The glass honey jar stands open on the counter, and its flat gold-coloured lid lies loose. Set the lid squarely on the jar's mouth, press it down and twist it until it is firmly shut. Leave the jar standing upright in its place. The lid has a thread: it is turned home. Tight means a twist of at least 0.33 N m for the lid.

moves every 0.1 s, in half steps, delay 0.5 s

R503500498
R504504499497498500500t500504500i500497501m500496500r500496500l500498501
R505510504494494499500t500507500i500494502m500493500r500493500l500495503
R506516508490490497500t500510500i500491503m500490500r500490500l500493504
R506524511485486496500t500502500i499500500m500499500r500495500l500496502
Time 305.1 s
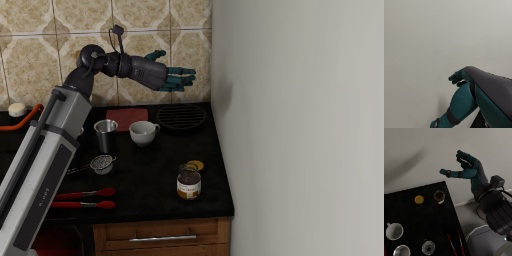C532 R489688632563519575572521434093t515490622i521603619m504605623r487605619l472601598e428691594

R508530514480480497500t500512501i500495501m500496500r500495500l501496502
R509536518478476497500t500501500i500498501m500498500r500500499l500499500
R510540520476476495500t500503500m500495500r500497500l500498501
R509542523475474493500i500498500m500496500
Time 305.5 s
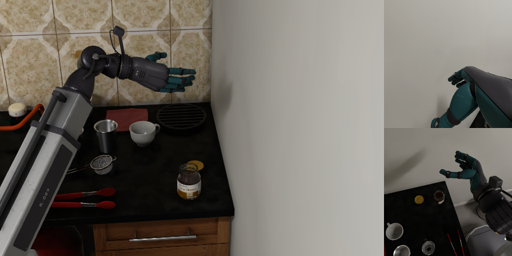C532 R489689633561521576574519435089t515496622i521599620m504600623r488600620l472598600e429692594

R509542523474474495500t500506500m500498500
R511542522474474495500t501521499i500490502m500495500
R511542522474474495500t500500499i500500501m500499500
R510542520474474495500i500501500
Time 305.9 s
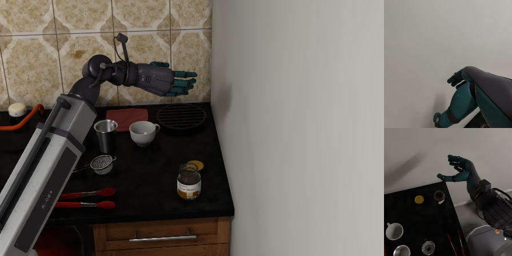C532 R490698638549532581585505447078t515502623i521594622m504595623r488595619l472594602e432698592

R508542521474474495500m500502500
R508542521474474495500t500495500
R509542523474474495500
R511542522474474495500
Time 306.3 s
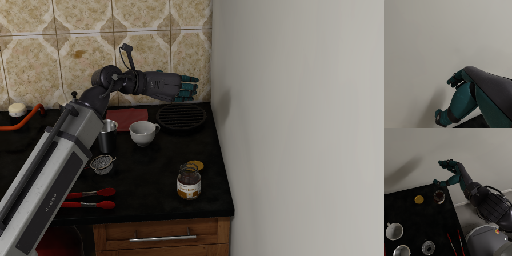C532 R491708644535546582593492465060t515514622i521588623m504590623r488593620l472593603e437703592

R509542523475474496500
R508544521475474496500
R508544521474474495500
R508542521474474495500
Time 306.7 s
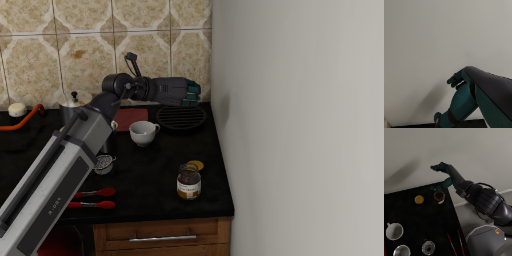C532 R492717648524559577597484483073t515504622i521592622m504592623r488593620l472593603e441706592

R508544521474474495500
R508544521474474495500
R508544521474474495500
R508544521474474495500
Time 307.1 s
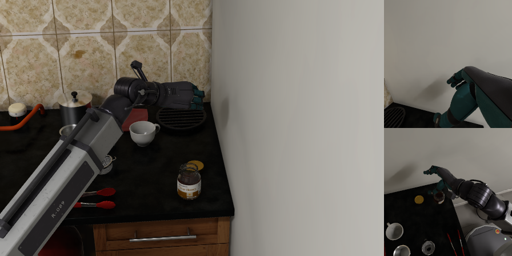C532 R493726653512572568597479506074t515503622i521592622m504592623r488593620l472593603e448710595

R507544520474474495500
R507546520474474495500
R507546520474474495500
R506546518475474496500
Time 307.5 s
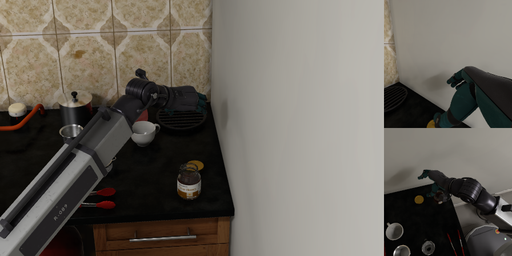C532 R494737658503584554593478529074t515503622i521592622m504592623r488593620l472593603e454712600

R506548518475474496500
R506548518475474493500
R503548518475474493500
R504546515474476495500
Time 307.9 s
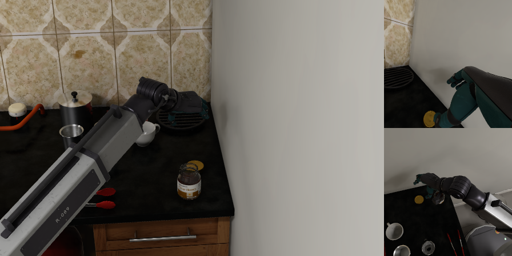C532 R495747662499593537584481551074t515503622i521592622m504592623r488593620l472593603e460715606

R504542512476478495500
R504536509482480496500
R503530508488486497500
R502528506
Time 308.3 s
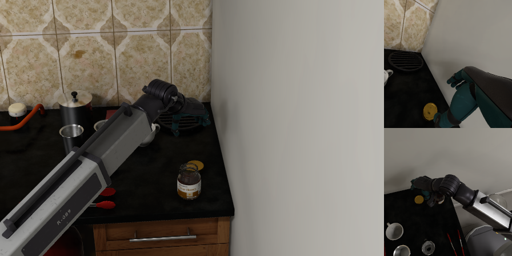C532 R495758666498598518572489569074t515503622i521592622m504592623r488593620l472593603e465719614

R501520502
R502508499500500500500
hold
hold
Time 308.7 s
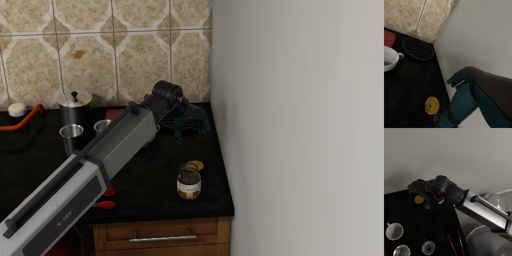C532 R496767669500600501559499581074t515503622i521592622m504592623r488593620l472593603e469724622

hold
hold
R503498498
hold
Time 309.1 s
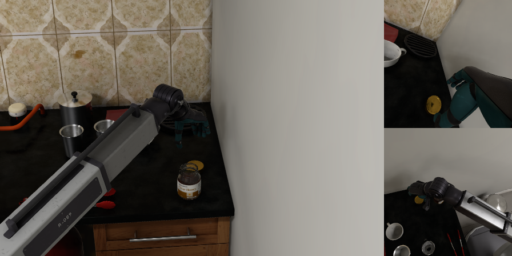C532 R496770669501600500558500581074t515503622i521592622m504592623r488593620l472593603e469726623

hold
R503502498
R510510497
R516522498
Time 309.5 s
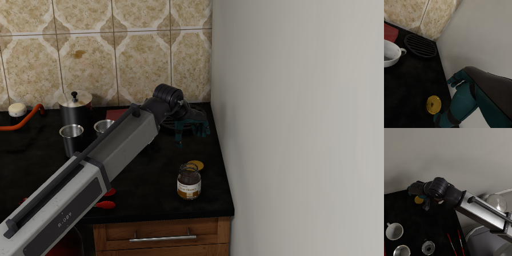C532 R496770669501600500559500581074t515503622i521592622m504592623r488593620l472593603e469726623

R519538499
R522554499
R519564499
R513570498
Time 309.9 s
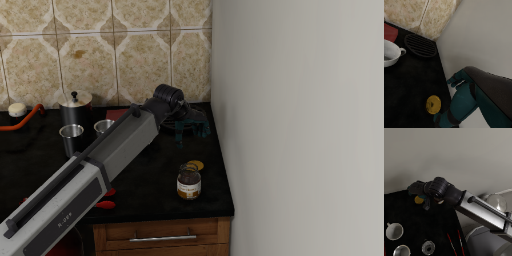C532 R496770669501600500559500581074t515503622i521592622m504592623r488593620l472593603e469726623

R506562498
R503550498
R502538499
R502528499
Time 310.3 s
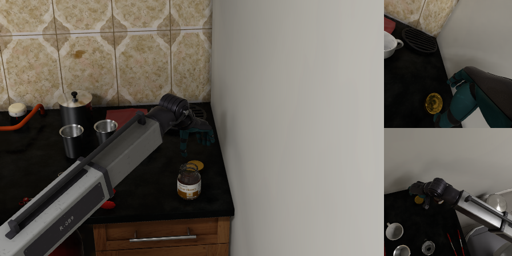C532 R500782669500600500559500581074t515503622i521592622m504592623r488593620l472593603e473736623

R502520499
R502516499
R500508497
hold
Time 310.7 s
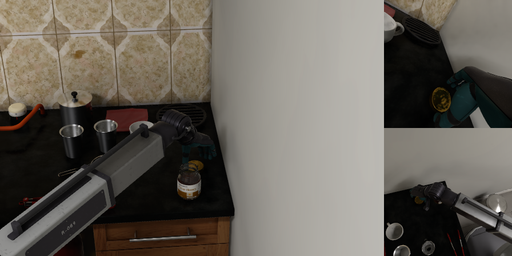C532 R501792669500600500559500581074t515503622i521592622m504592623r488593620l472593603e473744623

R502506499500500500500
hold
Rt500501500i500494501m500499500r500499500l500499501
R502502499t500504500i500491501m500495500r500496500l500496502
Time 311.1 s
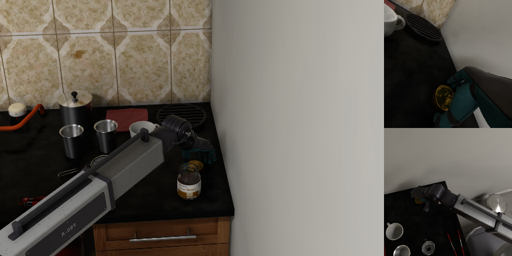C532 R501796669500600500559500581074t515503622i521592622m504592623r488593620l472593603e473748623

R502498499
R502496499r500496500l501496501
Rt500504500i500497500m500495500r500496500l501496501
Ri500497500m500495500r500496500
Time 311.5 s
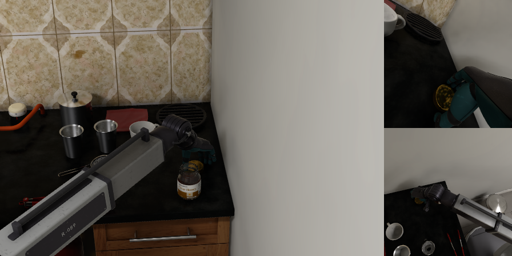C532 R501796669500600499559501581073t515504622i521592622m504592623r488593620l472593603e474748624

Rt500503500i500497500m500495500r500496500l500501500
Rt500503500i500497500m500495500r500496500l500501500
Ri500502500m500495500r500496500l500499500
Rt500499500m500495500r500496500l500497501
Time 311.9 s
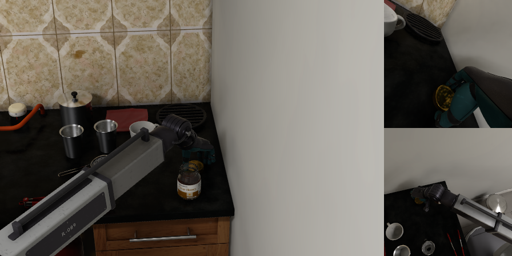C532 R501796669500600500559500581062t515508622i521583623m504587623r488588620l472587605e473748623

Rt500501500m500499500r500495500l500496501
Rt501516498i500493500m500496499r500495500l500494502
R503496498t502532493i500484499m500493498l500494501
R503486498t503540488i499479498m500487497
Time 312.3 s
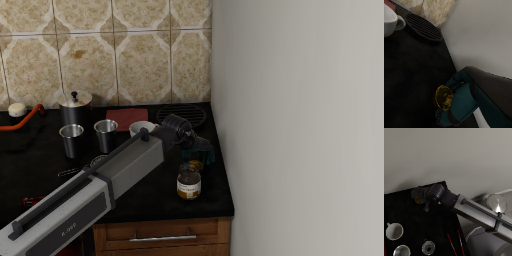C532 R501796669500600500559500581056t515510622i521581623m504581623r488583620l472587605e473748623

R500470497t502537489
R501454494i499477497m501484496r500498500l500498501
R500442490500498500500
R500438487500488500500t503536488
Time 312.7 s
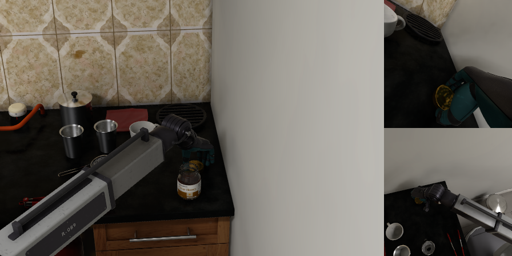C532 R501796669500600500559500581053t516513622i521582623m504581623r488577620l472581606e473748623

R500442483500476500500
R499448478501468502500
R500452473501466502500
R496456468498464501500
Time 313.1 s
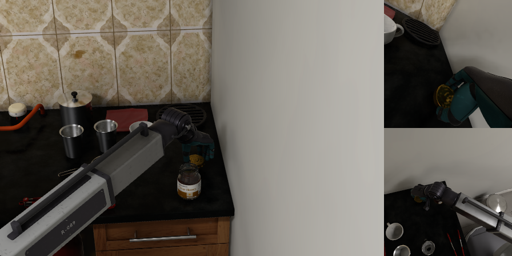C532 R501788668500600500558500581051t515515622i521581623m504581623r488576620l472578607e473743623

R497460462498464501500
R496468458500464503500
R497472455501464502500
R494478452500464500500
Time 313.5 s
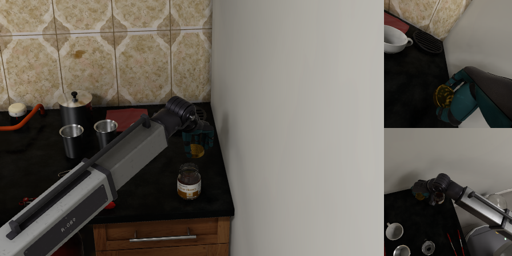C532 R500776665501600500543499590051t515515622i522581623m504581623r488575620l472577607e476733618

R495484449498464501500
R495488449500464503500
R496492451500466503500
R495498456498470501500
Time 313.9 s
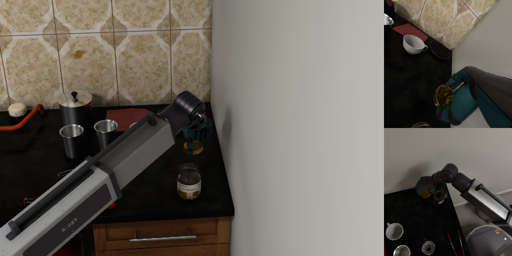C532 R499767656501600500514499599051t515515622i522581623m504581623r488575620l472577607e482724609

R497500462498476501500
R499502471498482501500
R500502480498488501500
R500502490
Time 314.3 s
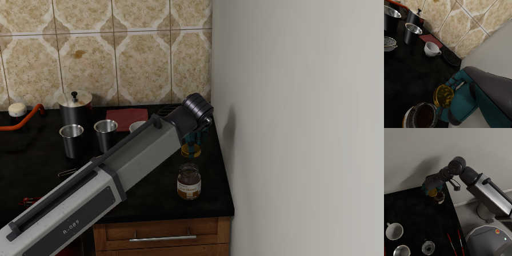C532 R498765646501600501490499600051t515515622i522581623m504581623r488575620l472577607e486722602

hold
hold
hold
R502504496497500502500
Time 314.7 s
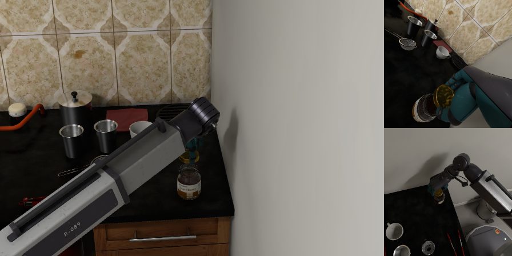C532 R497765640501600500474500597051t515515622i522581623m504581623r488575620l472577607e489722597

R504510495492500503500
R505516496491500504500
R503518498491500504500
R503516498492500503500
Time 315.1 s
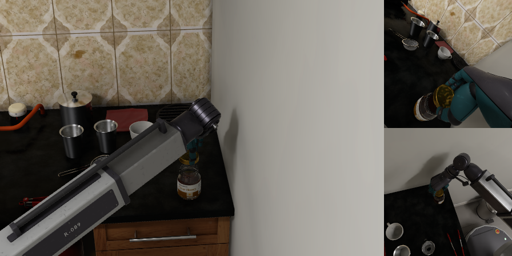C532 R497765639500600500473500596051t515515622i522581623m504581623r488575620l472577607e490722596

R502512496492500503500
R502510496492500503500
R502510496494500502500
R501506494
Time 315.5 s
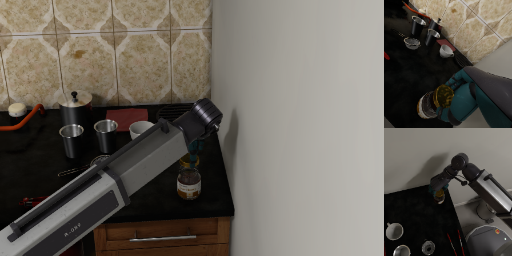C532 R497768638498600495473505596051t515515622i522581623m504581623r488575620l472577607e491723598

R500502493
R500500493
R500502493504500499500
R498502491510500497500
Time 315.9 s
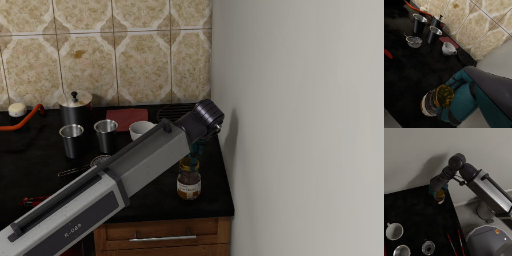C532 R497770638496599489473510596051t515515622i522581623m504581623r488575620l472577607e492725600

R498502491514500495500
R500506493514500495500
R502510496512500496500
R502510499508500497500
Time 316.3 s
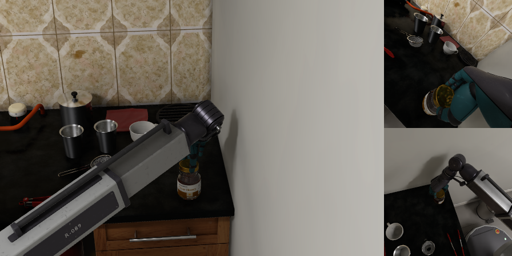C532 R497771637496599489473510596051t515515622i522581623m504581623r488575620l472577607e492725600

R502510499
R502508499
R502510499
hold
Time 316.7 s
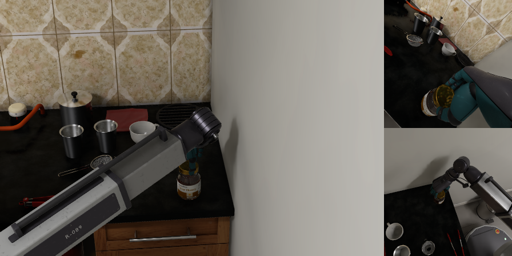C532 R496773636499600499473501596051t515515622i522581623m504581623r488575620l472577607e490729594

hold
R502510499498510501500
R502512499500524500500
R502512499501540502500
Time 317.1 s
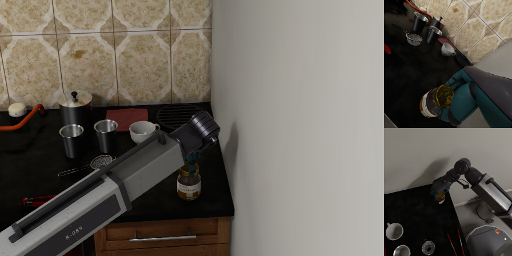C532 R496774636501600500473500596051t515515622i522581623m504581623r488575620l472577607e489730594

R502510499501556502500
R501510502500568500500
R501510502500576500500
R501510502500580500500
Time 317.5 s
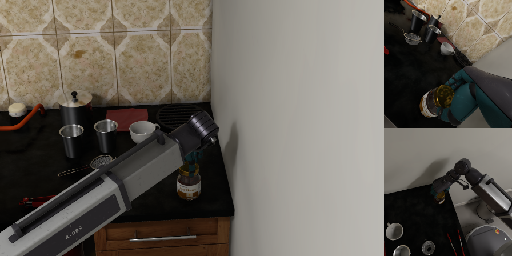C532 R496774636501600500481500598051t514515622i522581623m504581623r488575620l472577607e487730593

R503510500502580499500
R503510500502580499500
R501510502500580500500t505536487i498478497
R502510503499580498500
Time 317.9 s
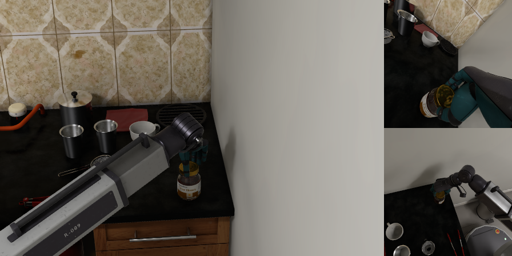C532 R496774637500600500520500598051t514515622i522581623m504581623r488575620l472577607e479730591

R504508502499582498500
R504508502500582500500
R506508501500580500500
R506508501499580498500
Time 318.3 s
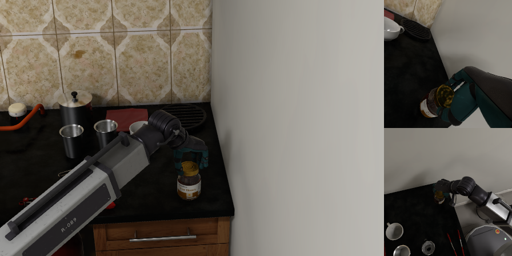C532 R496774637499600500571500570051t514515622i522581623m504581623r488575620l472577607e465731595

R504508499499582498500
R504508499499582498500
R506508498499580498500
R506508498500574500500
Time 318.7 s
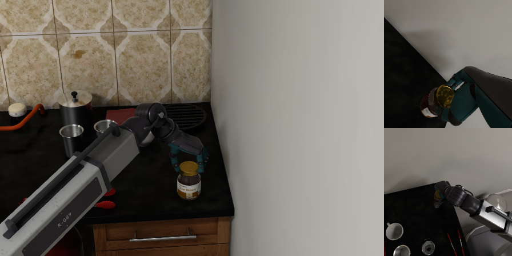C532 R496774637499600500598501518051t515515622i521581623m504581623r488575620l472577607e458730606

R506508498500564500500
R504508499497548500500
R504508499497534500500
R503508498498518501500
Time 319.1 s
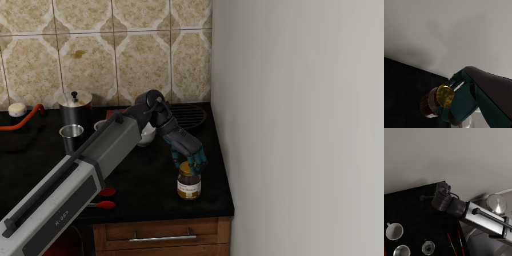C532 R497774637500600500592500460051t515515622i521581623m504581623r488575620l472577607e457730621

hold
R503508498500502500500
hold
hold
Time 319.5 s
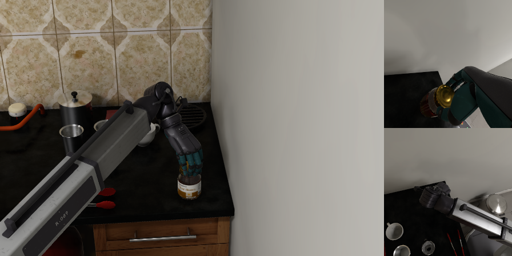C532 R497774638500600500566500425051t515516622i521581623m504581623r488575620l472577607e464730634

R503502498t503528493i499483498m501488498
R503496498t501510499i499494500m500496500
Rt500499500i500501500m500501500
R503498498r500501500l500501500
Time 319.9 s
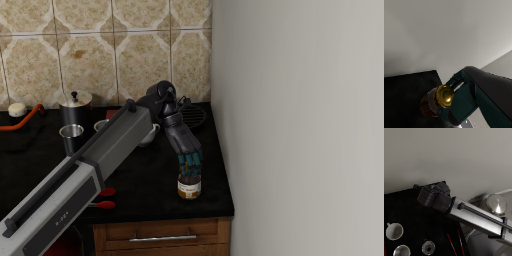C532 R497774638500600500564500423051t515516622i521581623m504581623r488575620l472577607e465730634

Ri500501500m500501500r500502500l500502500
R502498499500498500500t500500499i500501500m500501500
R502498499500486500500t501498499i500503500m500503500r500504500l500504499
R502500499500470500500t501493500i500506500m500506500r500508500l500508498
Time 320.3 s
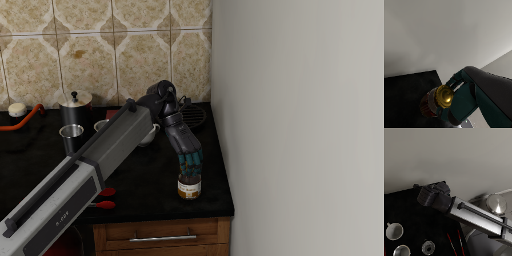C532 R497774637500600500564500423053t515514622i521582623m504582623r488575620l472577607e465729634

R500500497500450500500t500489500i500509499m500509500r500513500l501509498
R500500497500432500500t500490500i500510498m500510500r500514500l501508497
R499500498500416500500t500495500i500506499m500506500l500508497
R499500498500404500500t500499500i500502500l499506498
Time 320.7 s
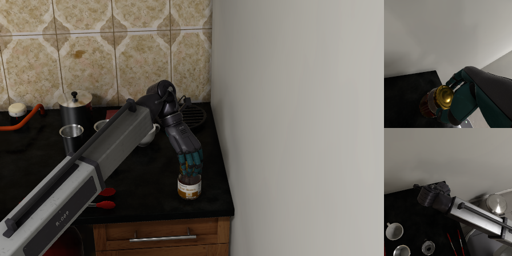C532 R497774638500600500566500424056t515512622i521584623m504584623r488577620l472578607e465729634

R498500497502400499500t500501500i500499500m500499500
R499500496503400500500i500498501
R499498496503400500500
R502498496503400500500
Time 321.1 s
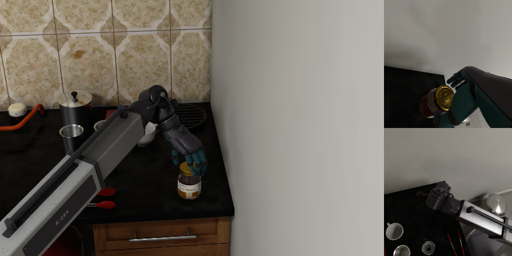C532 R497774638500600500590500457078t515501622i521594622m504594623r488591620l473588604e459729626

R501500494501400502500
R504500495501402502500
R504500495503410500500
R504500495503422500500
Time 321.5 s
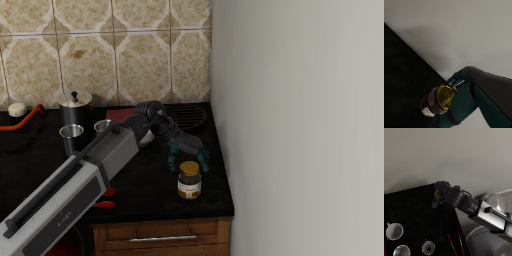C532 R496774637500600499596501529077t515502622i521594622m504594623r488594620l472593603e457730608

R502500496501440502500
R503500498501458502500
R503500498501478502500
hold
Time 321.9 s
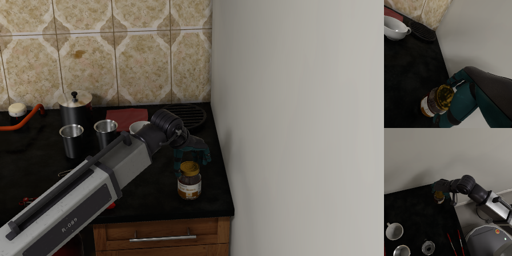C532 R496774637501600499546501589077t515502622i521593622m504594623r488594620l472593603e470730593

hold
R504500499t500502500i500498500m500499500l500499501
R507500502t500505500i500495501m500496500r500496500l500496502
Ri500497501
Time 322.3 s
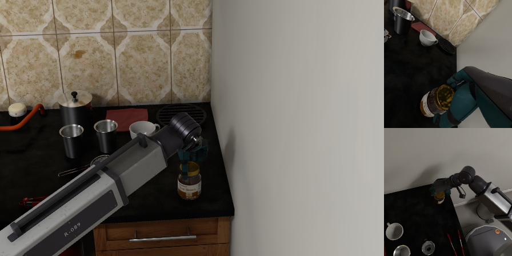C532 R496774637501600500515500599077t515502622i521593622m504594623r488594620l472593603e477730591

Rt500504500i500495501m500495500l500496501
Rt500503500i500494500m500495500r500497500l500496501
Ri500495500m500495500r500496500
Rt500502500i500497500m500495500l500501500
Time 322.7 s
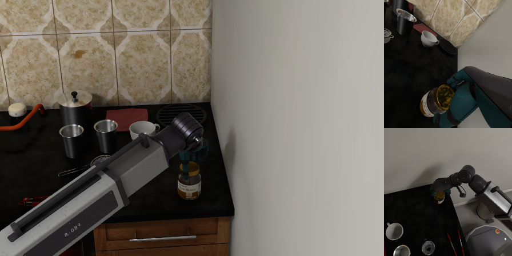C532 R497774637501600500514500599075t515503622i521592622m504593623r488593620l472593603e479730591

Rt500502500i500495500m500495500r500496500
Rt500503500i500495500m500495500r500496500l500501500
Rt500503500i500501500m500494500r500496500l500497501
Rt500504500i500502500m500494500r500496500l500496501
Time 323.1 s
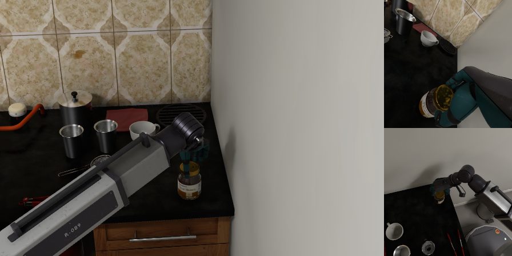C532 R497774637500600500514500599063t515508622i521585623m504587623r488589620l472587605e479730592

Rt500506499i500496500m500498499r500495500l500495501
Rt501521496i499487499m501494498r500493500l501493502
Rt502534491i499479498m501489497l501493502
R502506499t503537489i499478497m501487497
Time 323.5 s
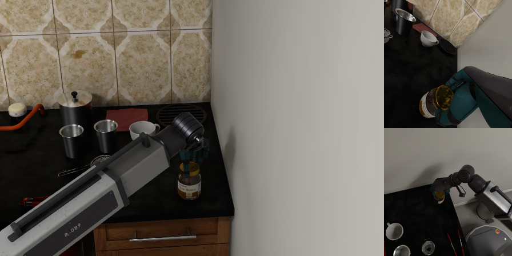C532 R497774637500600500514500599056t515510622i521581623m504581623r488584620l472588605e479730592

R502512499500502500500t503538488i499476497m500485497
R502512499500512500500r500498500l500498500
R502512499500526500500
R504512499500544500500t503536488m501484497
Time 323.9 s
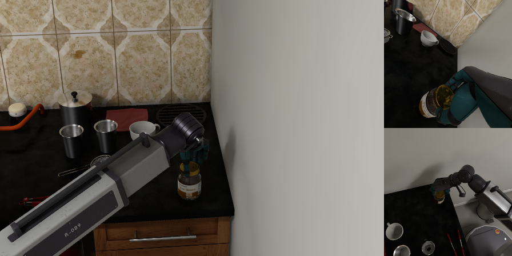C532 R497774637500600500514500599052t516514622i521581623m504581623r488576620l473579607e479730592

R504510499500560500500
R503510500500572500500
R503512500500578500500
R502510499500580500500
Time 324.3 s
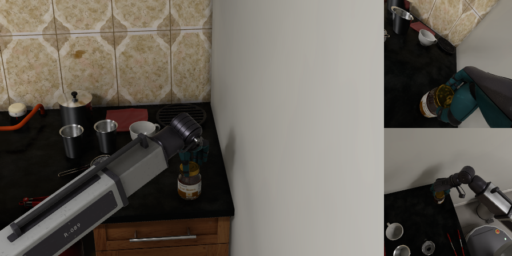C532 R497774637501600500520500598051t515515622i521581623m503581623r488574620l473576607e478730592

R502510499502582499500
R503510500502584499500
R503510500500582500500
R503510500499582498500
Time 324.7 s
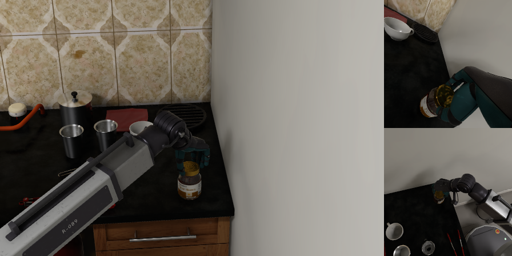C532 R497774637500600500561500579051t515515622i521581623m503581623r488574620l473576607e469731594

R504510499499582498500i499475496m501483496r500496499
R504510499500574500500
R502510499498562501500
R502510499497548500500
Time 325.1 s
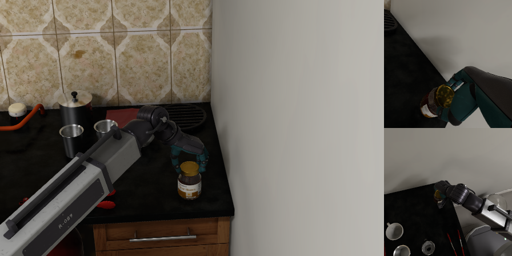C532 R497774637500600501595500531051t515515622i521581623m503581623r488574620l473576607e459731603

R502510499499536498500
R502510499500528500500
R503512498498524501500
R504512499498522501500t507536487
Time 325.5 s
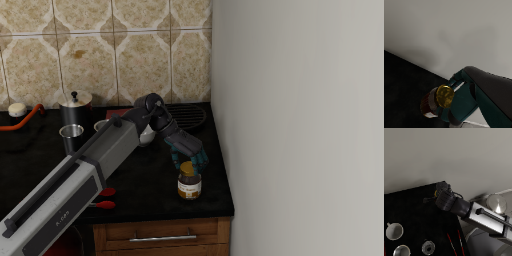C532 R497774638500600501596500471051t515515622i521581623m504581623r488573619l473576607e457730620

R503512500500518500500
hold
hold
R502504499t506529493i499482498m500487498l500499500
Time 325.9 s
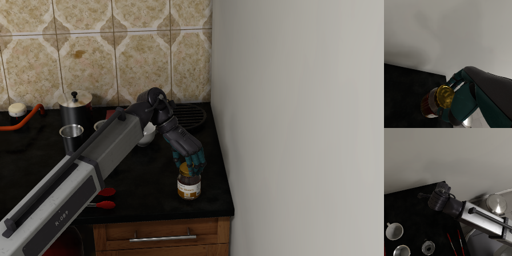C532 R497774637500600501588500453051t513515622i521581623m504581623r487573619l473576607e459730625

R502500499t502510499i500494500m500496500r500499500l500500501
R503500498t499500500i500501500m500501500r500501500
R503500498499502498500t499500500l500501500
Rt499500500i500501500m500501500r500502500l500502500
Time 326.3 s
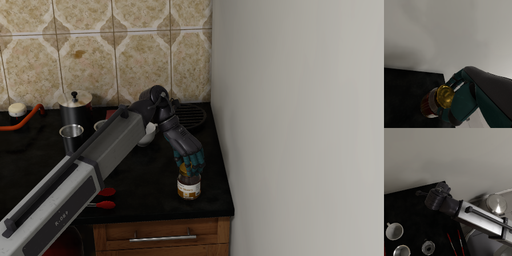C532 R497774638500600500584500445051t513515622i521581623m504581623r487573619l473576607e460730628

Rt500500499i500501500m500501500r500502500
R503492498t500498499i500503500m500503500r500504500l500504499
R502480499t501494499i500506500m501506500r500509500l500507498
R502472499t501490499i500508499m501509499r500514500l501508498
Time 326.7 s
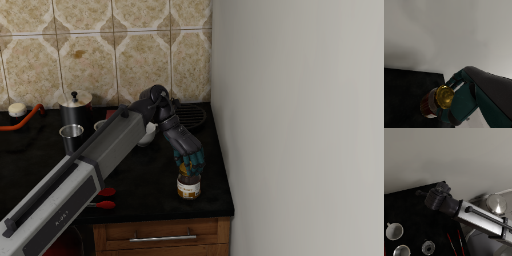C532 R497774638500600500583500445054t514513623i522582623m503582623r487573619l473576607e460730628

R502470499t501491500i500509499m500510500r500515500l500510497
R503472498t501493500i500508498m500509499r500512500l500508497
R503478498i499505499m500505500l499508497
Ri499501500m500501500l499506498
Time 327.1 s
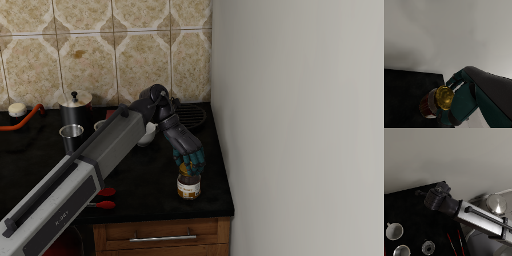C532 R497772638500600500583499444061t514510622i522586623m504586623r487579619l473580607e460728628

R502496499i500499500m500499500l499503499
Rm500498500
hold
Rt500501501
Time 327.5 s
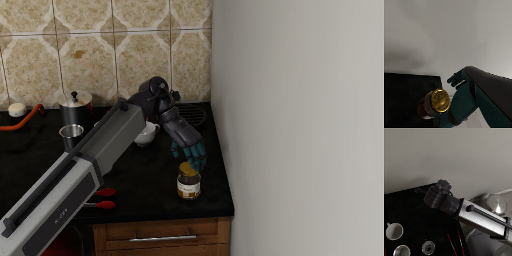C532 R497766638500600500583499444081t515500622i521596621m504597623r487594620l473591603e460723628

Rt517510502i500507498m500503500r500501500
Rt543532497i502523491m500515498r499510498l499503499
Rt555558481i504535481m500535491r498525491l497507497
Rt538576462i505536474m500542482r496538480l492518488
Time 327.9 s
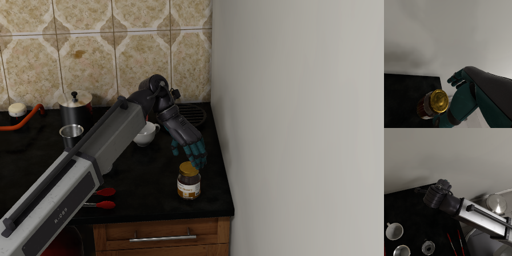C532 R497766638500600500583499444080t515500622i521595621m504595623r487595620l472594602e460723628

Rt500576455m501534481r496534477l490523481
Rt484549469i502511488m501520484l493516485
Rt482522487m500510490r499508491
Rt491505499m500505494r500503496l499502497
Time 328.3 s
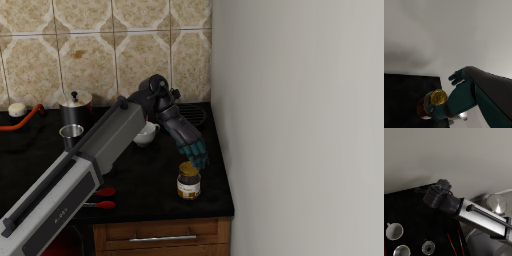C532 R497766638500600500583499444075t546518623i522610616m504605622r487601619l471596602e460723628

R503502498t495503499l499502498
R504504499498498497500t497502500r500501499
R507508502497494492500
R509516506495490486500
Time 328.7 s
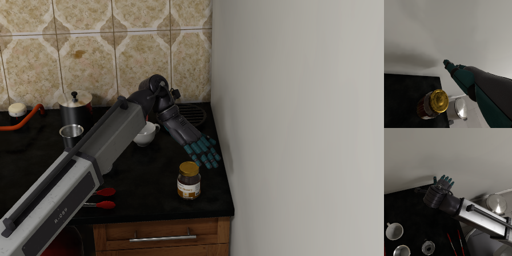C532 R497766638500600500583499444027t561601575i527640593m505647600r483640595l462618584e460723628

R511524504491486482500l500501499
R511530504489482476500l499500500
R509534506488480474500
R506536505487480472500
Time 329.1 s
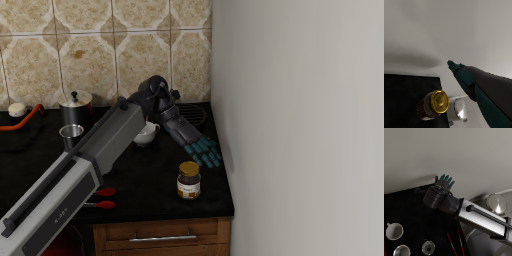C532 R497767638502600499584497445026t556604575i527640592m504650597r483641593l461620581e460724629

R505540504489480471500
R501540502489480471500l501500500
R503538500488482474500
R502540499491486482500
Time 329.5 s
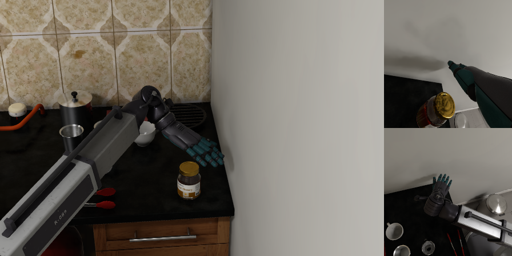C532 R500772639518598493588481456026t555604575i527640592m504650597r483641593l460620581e455732629

R502542499496492491500
R502536499
R502528499
R502524499
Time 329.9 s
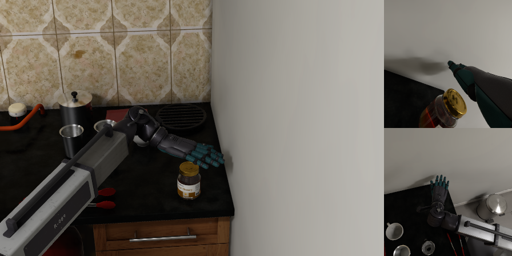C532 R501781640541590488586457473026t555604575i527640592m505650597r483641593l460620581e446750627

R502522499
R502520499
R502518499
R503516498
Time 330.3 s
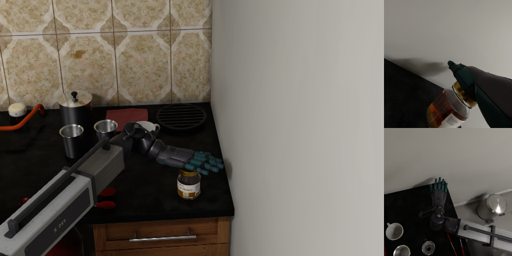C532 R502788640546588487585453477026t555604575i527640592m504650597r483641593l461620581e444757626

hold
hold
R503520498
R503526498
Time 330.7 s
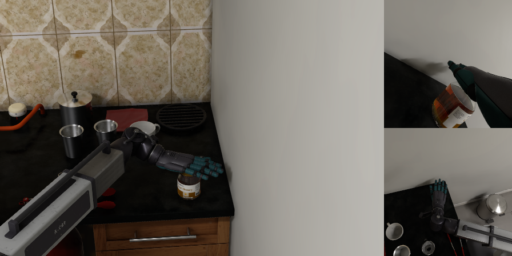C532 R501792640545588487585453477026t555604575i527640592m504650597r483641593l461620581e444761626

R505526496500506497500
R506526495500514497500l500499500
R508526497500522497500
R509526496498528497500l499500500
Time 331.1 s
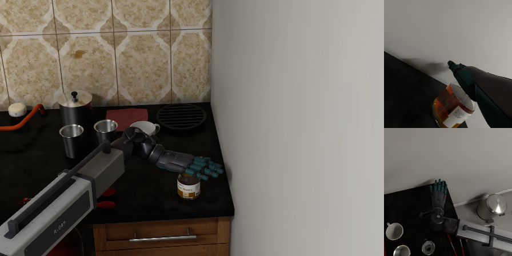C532 R501792640545589488586454477026t555604575i527640592m504650597r483641593l461620581e444761626

R510526493498532497500
R510526493499534498500
R510526493499534498500
R511526492498534497500l500501499
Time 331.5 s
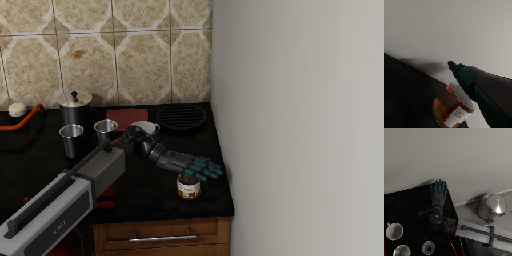C532 R501792640543589485584454471026t555604575i527640592m505650597r483641593l461620582e445761628

R511526492497534500500l501501499
R510526490497532500500
R508526491497526500500
R507526492497520500500
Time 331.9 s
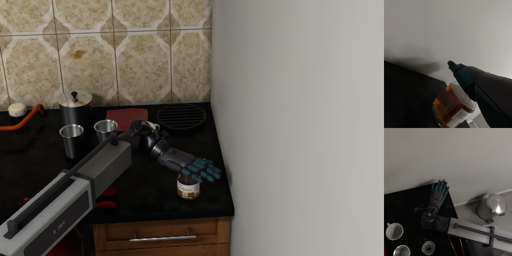C532 R502792639539589476576454454026t555604575i527640592m505650597r483641593l460620581e449761636

Rr499500500
R505526494497506500500
hold
Rl500499500
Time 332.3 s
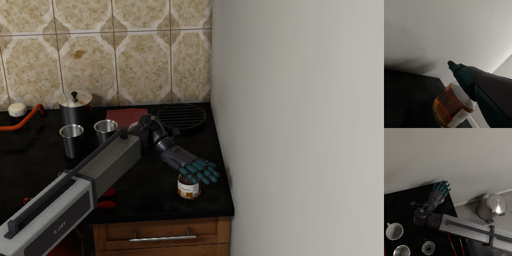C532 R502792638533589467562453437026t555604575i527640592m505650597r483641593l461621580e456761646

Rr501500500
R506526495l500499501
hold
hold
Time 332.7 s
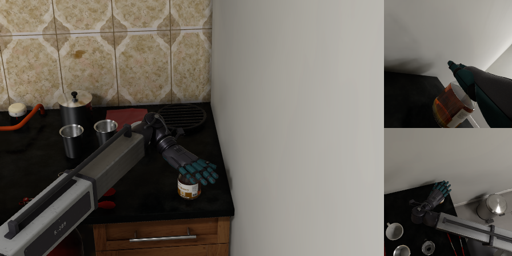C532 R502792638532588466559453434026t555604575i527640592m505650597r482642592l461621580e457761647

hold
R505512494
R505498494
R505486494
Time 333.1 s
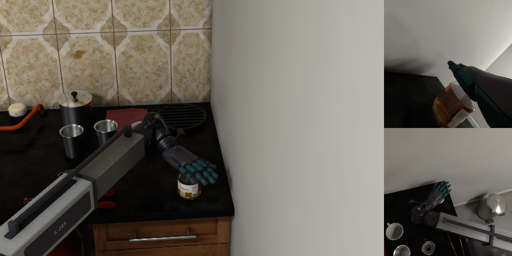C532 R502792638532588466559453434026t555604575i527640592m505650597r483642592l461620581e457761647

R504472495499500498500
R501456494498496497500
R496450495496490495500
R494450495494482489500
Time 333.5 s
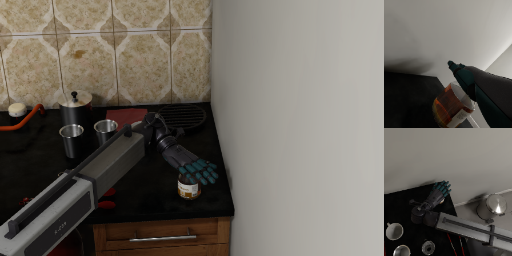C532 R503791637531588465559453434026t555604575i527640592m505650597r483642592l461620581e457761647

R492452493491474484500
R493450490490470483500
R492450489490470483500
R489452488490470483500
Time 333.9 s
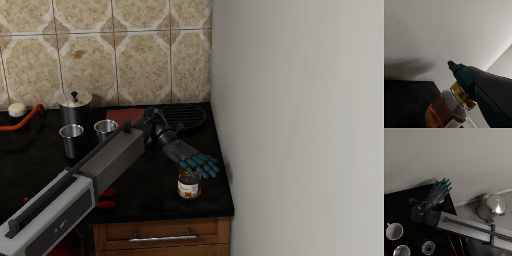C532 R503783637534587465561451437026t555604575i527640592m505650597r483642592l461620581e456754645

R489454488490468483500
R489454486490468483500
R489456486493470483500
R490462487494476485500
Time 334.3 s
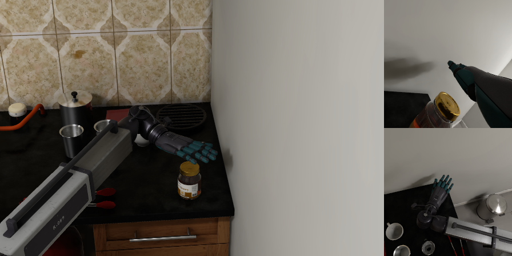C532 R501774635549581467565441452026t555604575i527640592m505650597r483642592l461620581e448752640

R493468488493480488500
R494476489496484491500
R496484491498488494500
R499492496498494497500
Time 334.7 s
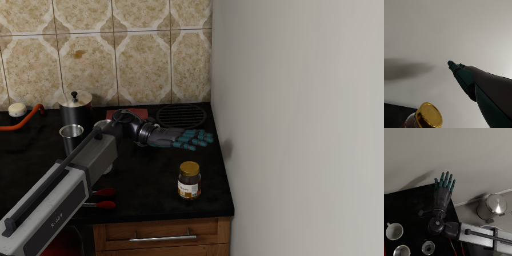C532 R499763633565572475566430472026t555604575i527640592m505650597r483642592l461620581e439749628

hold
hold
hold
hold
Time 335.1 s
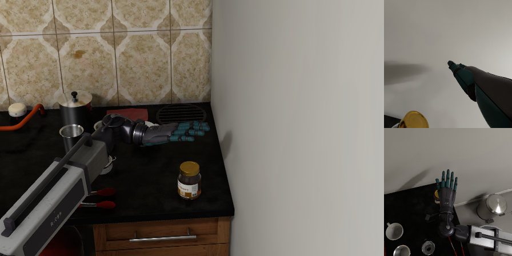C532 R498756632574565482563424484026t555604575i527640592m505650597r483642592l461620581e434748618

hold
R503502498
hold
hold
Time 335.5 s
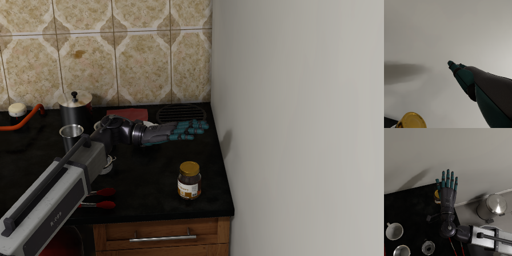C532 R497756631575564482563423486026t555604575i527640592m505650597r483642592l461620581e433748617

hold
hold
hold
hold
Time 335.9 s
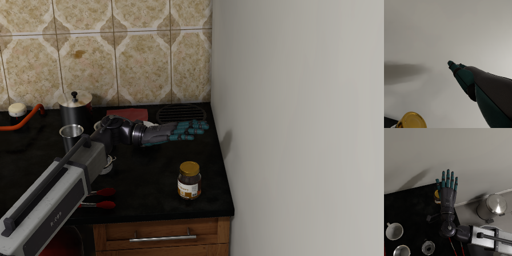C532 R498756631575564482563423486026t555604575i527640592m505650597r483642592l461620581e433748617

hold
hold
hold
hold
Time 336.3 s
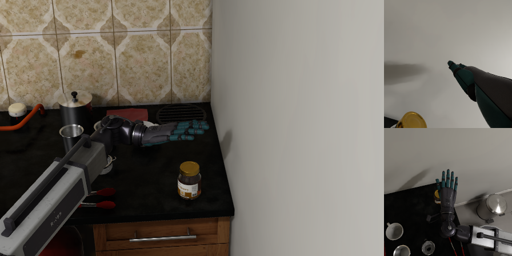C532 R498756631575564482563423486026t555604575i527640592m505650597r483642592l461620581e433748617

hold
hold
hold
hold
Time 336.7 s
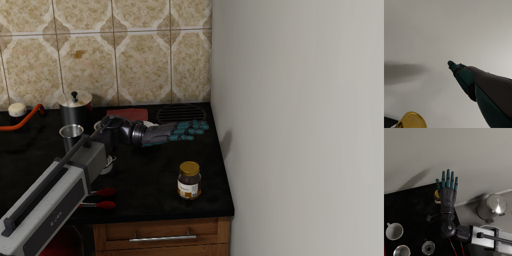C532 R498756631575564482563423486026t555604575i527640592m505650597r483642592l461620581e433748617

hold
hold
hold
hold
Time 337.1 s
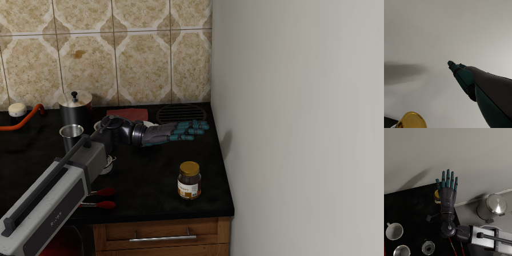C532 R498756631575564482563423486026t555604575i527640592m505650597r483642592l461620581e433748617

hold
hold
hold
hold
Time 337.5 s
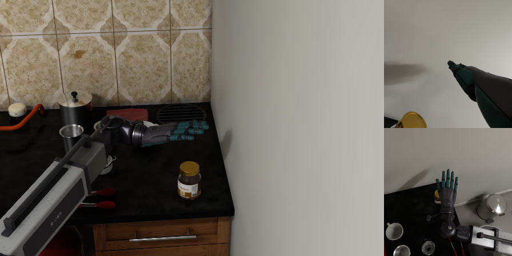C532 R498756631575564482563423486026t555604575i527640592m505650597r483642592l461620581e433748617

done
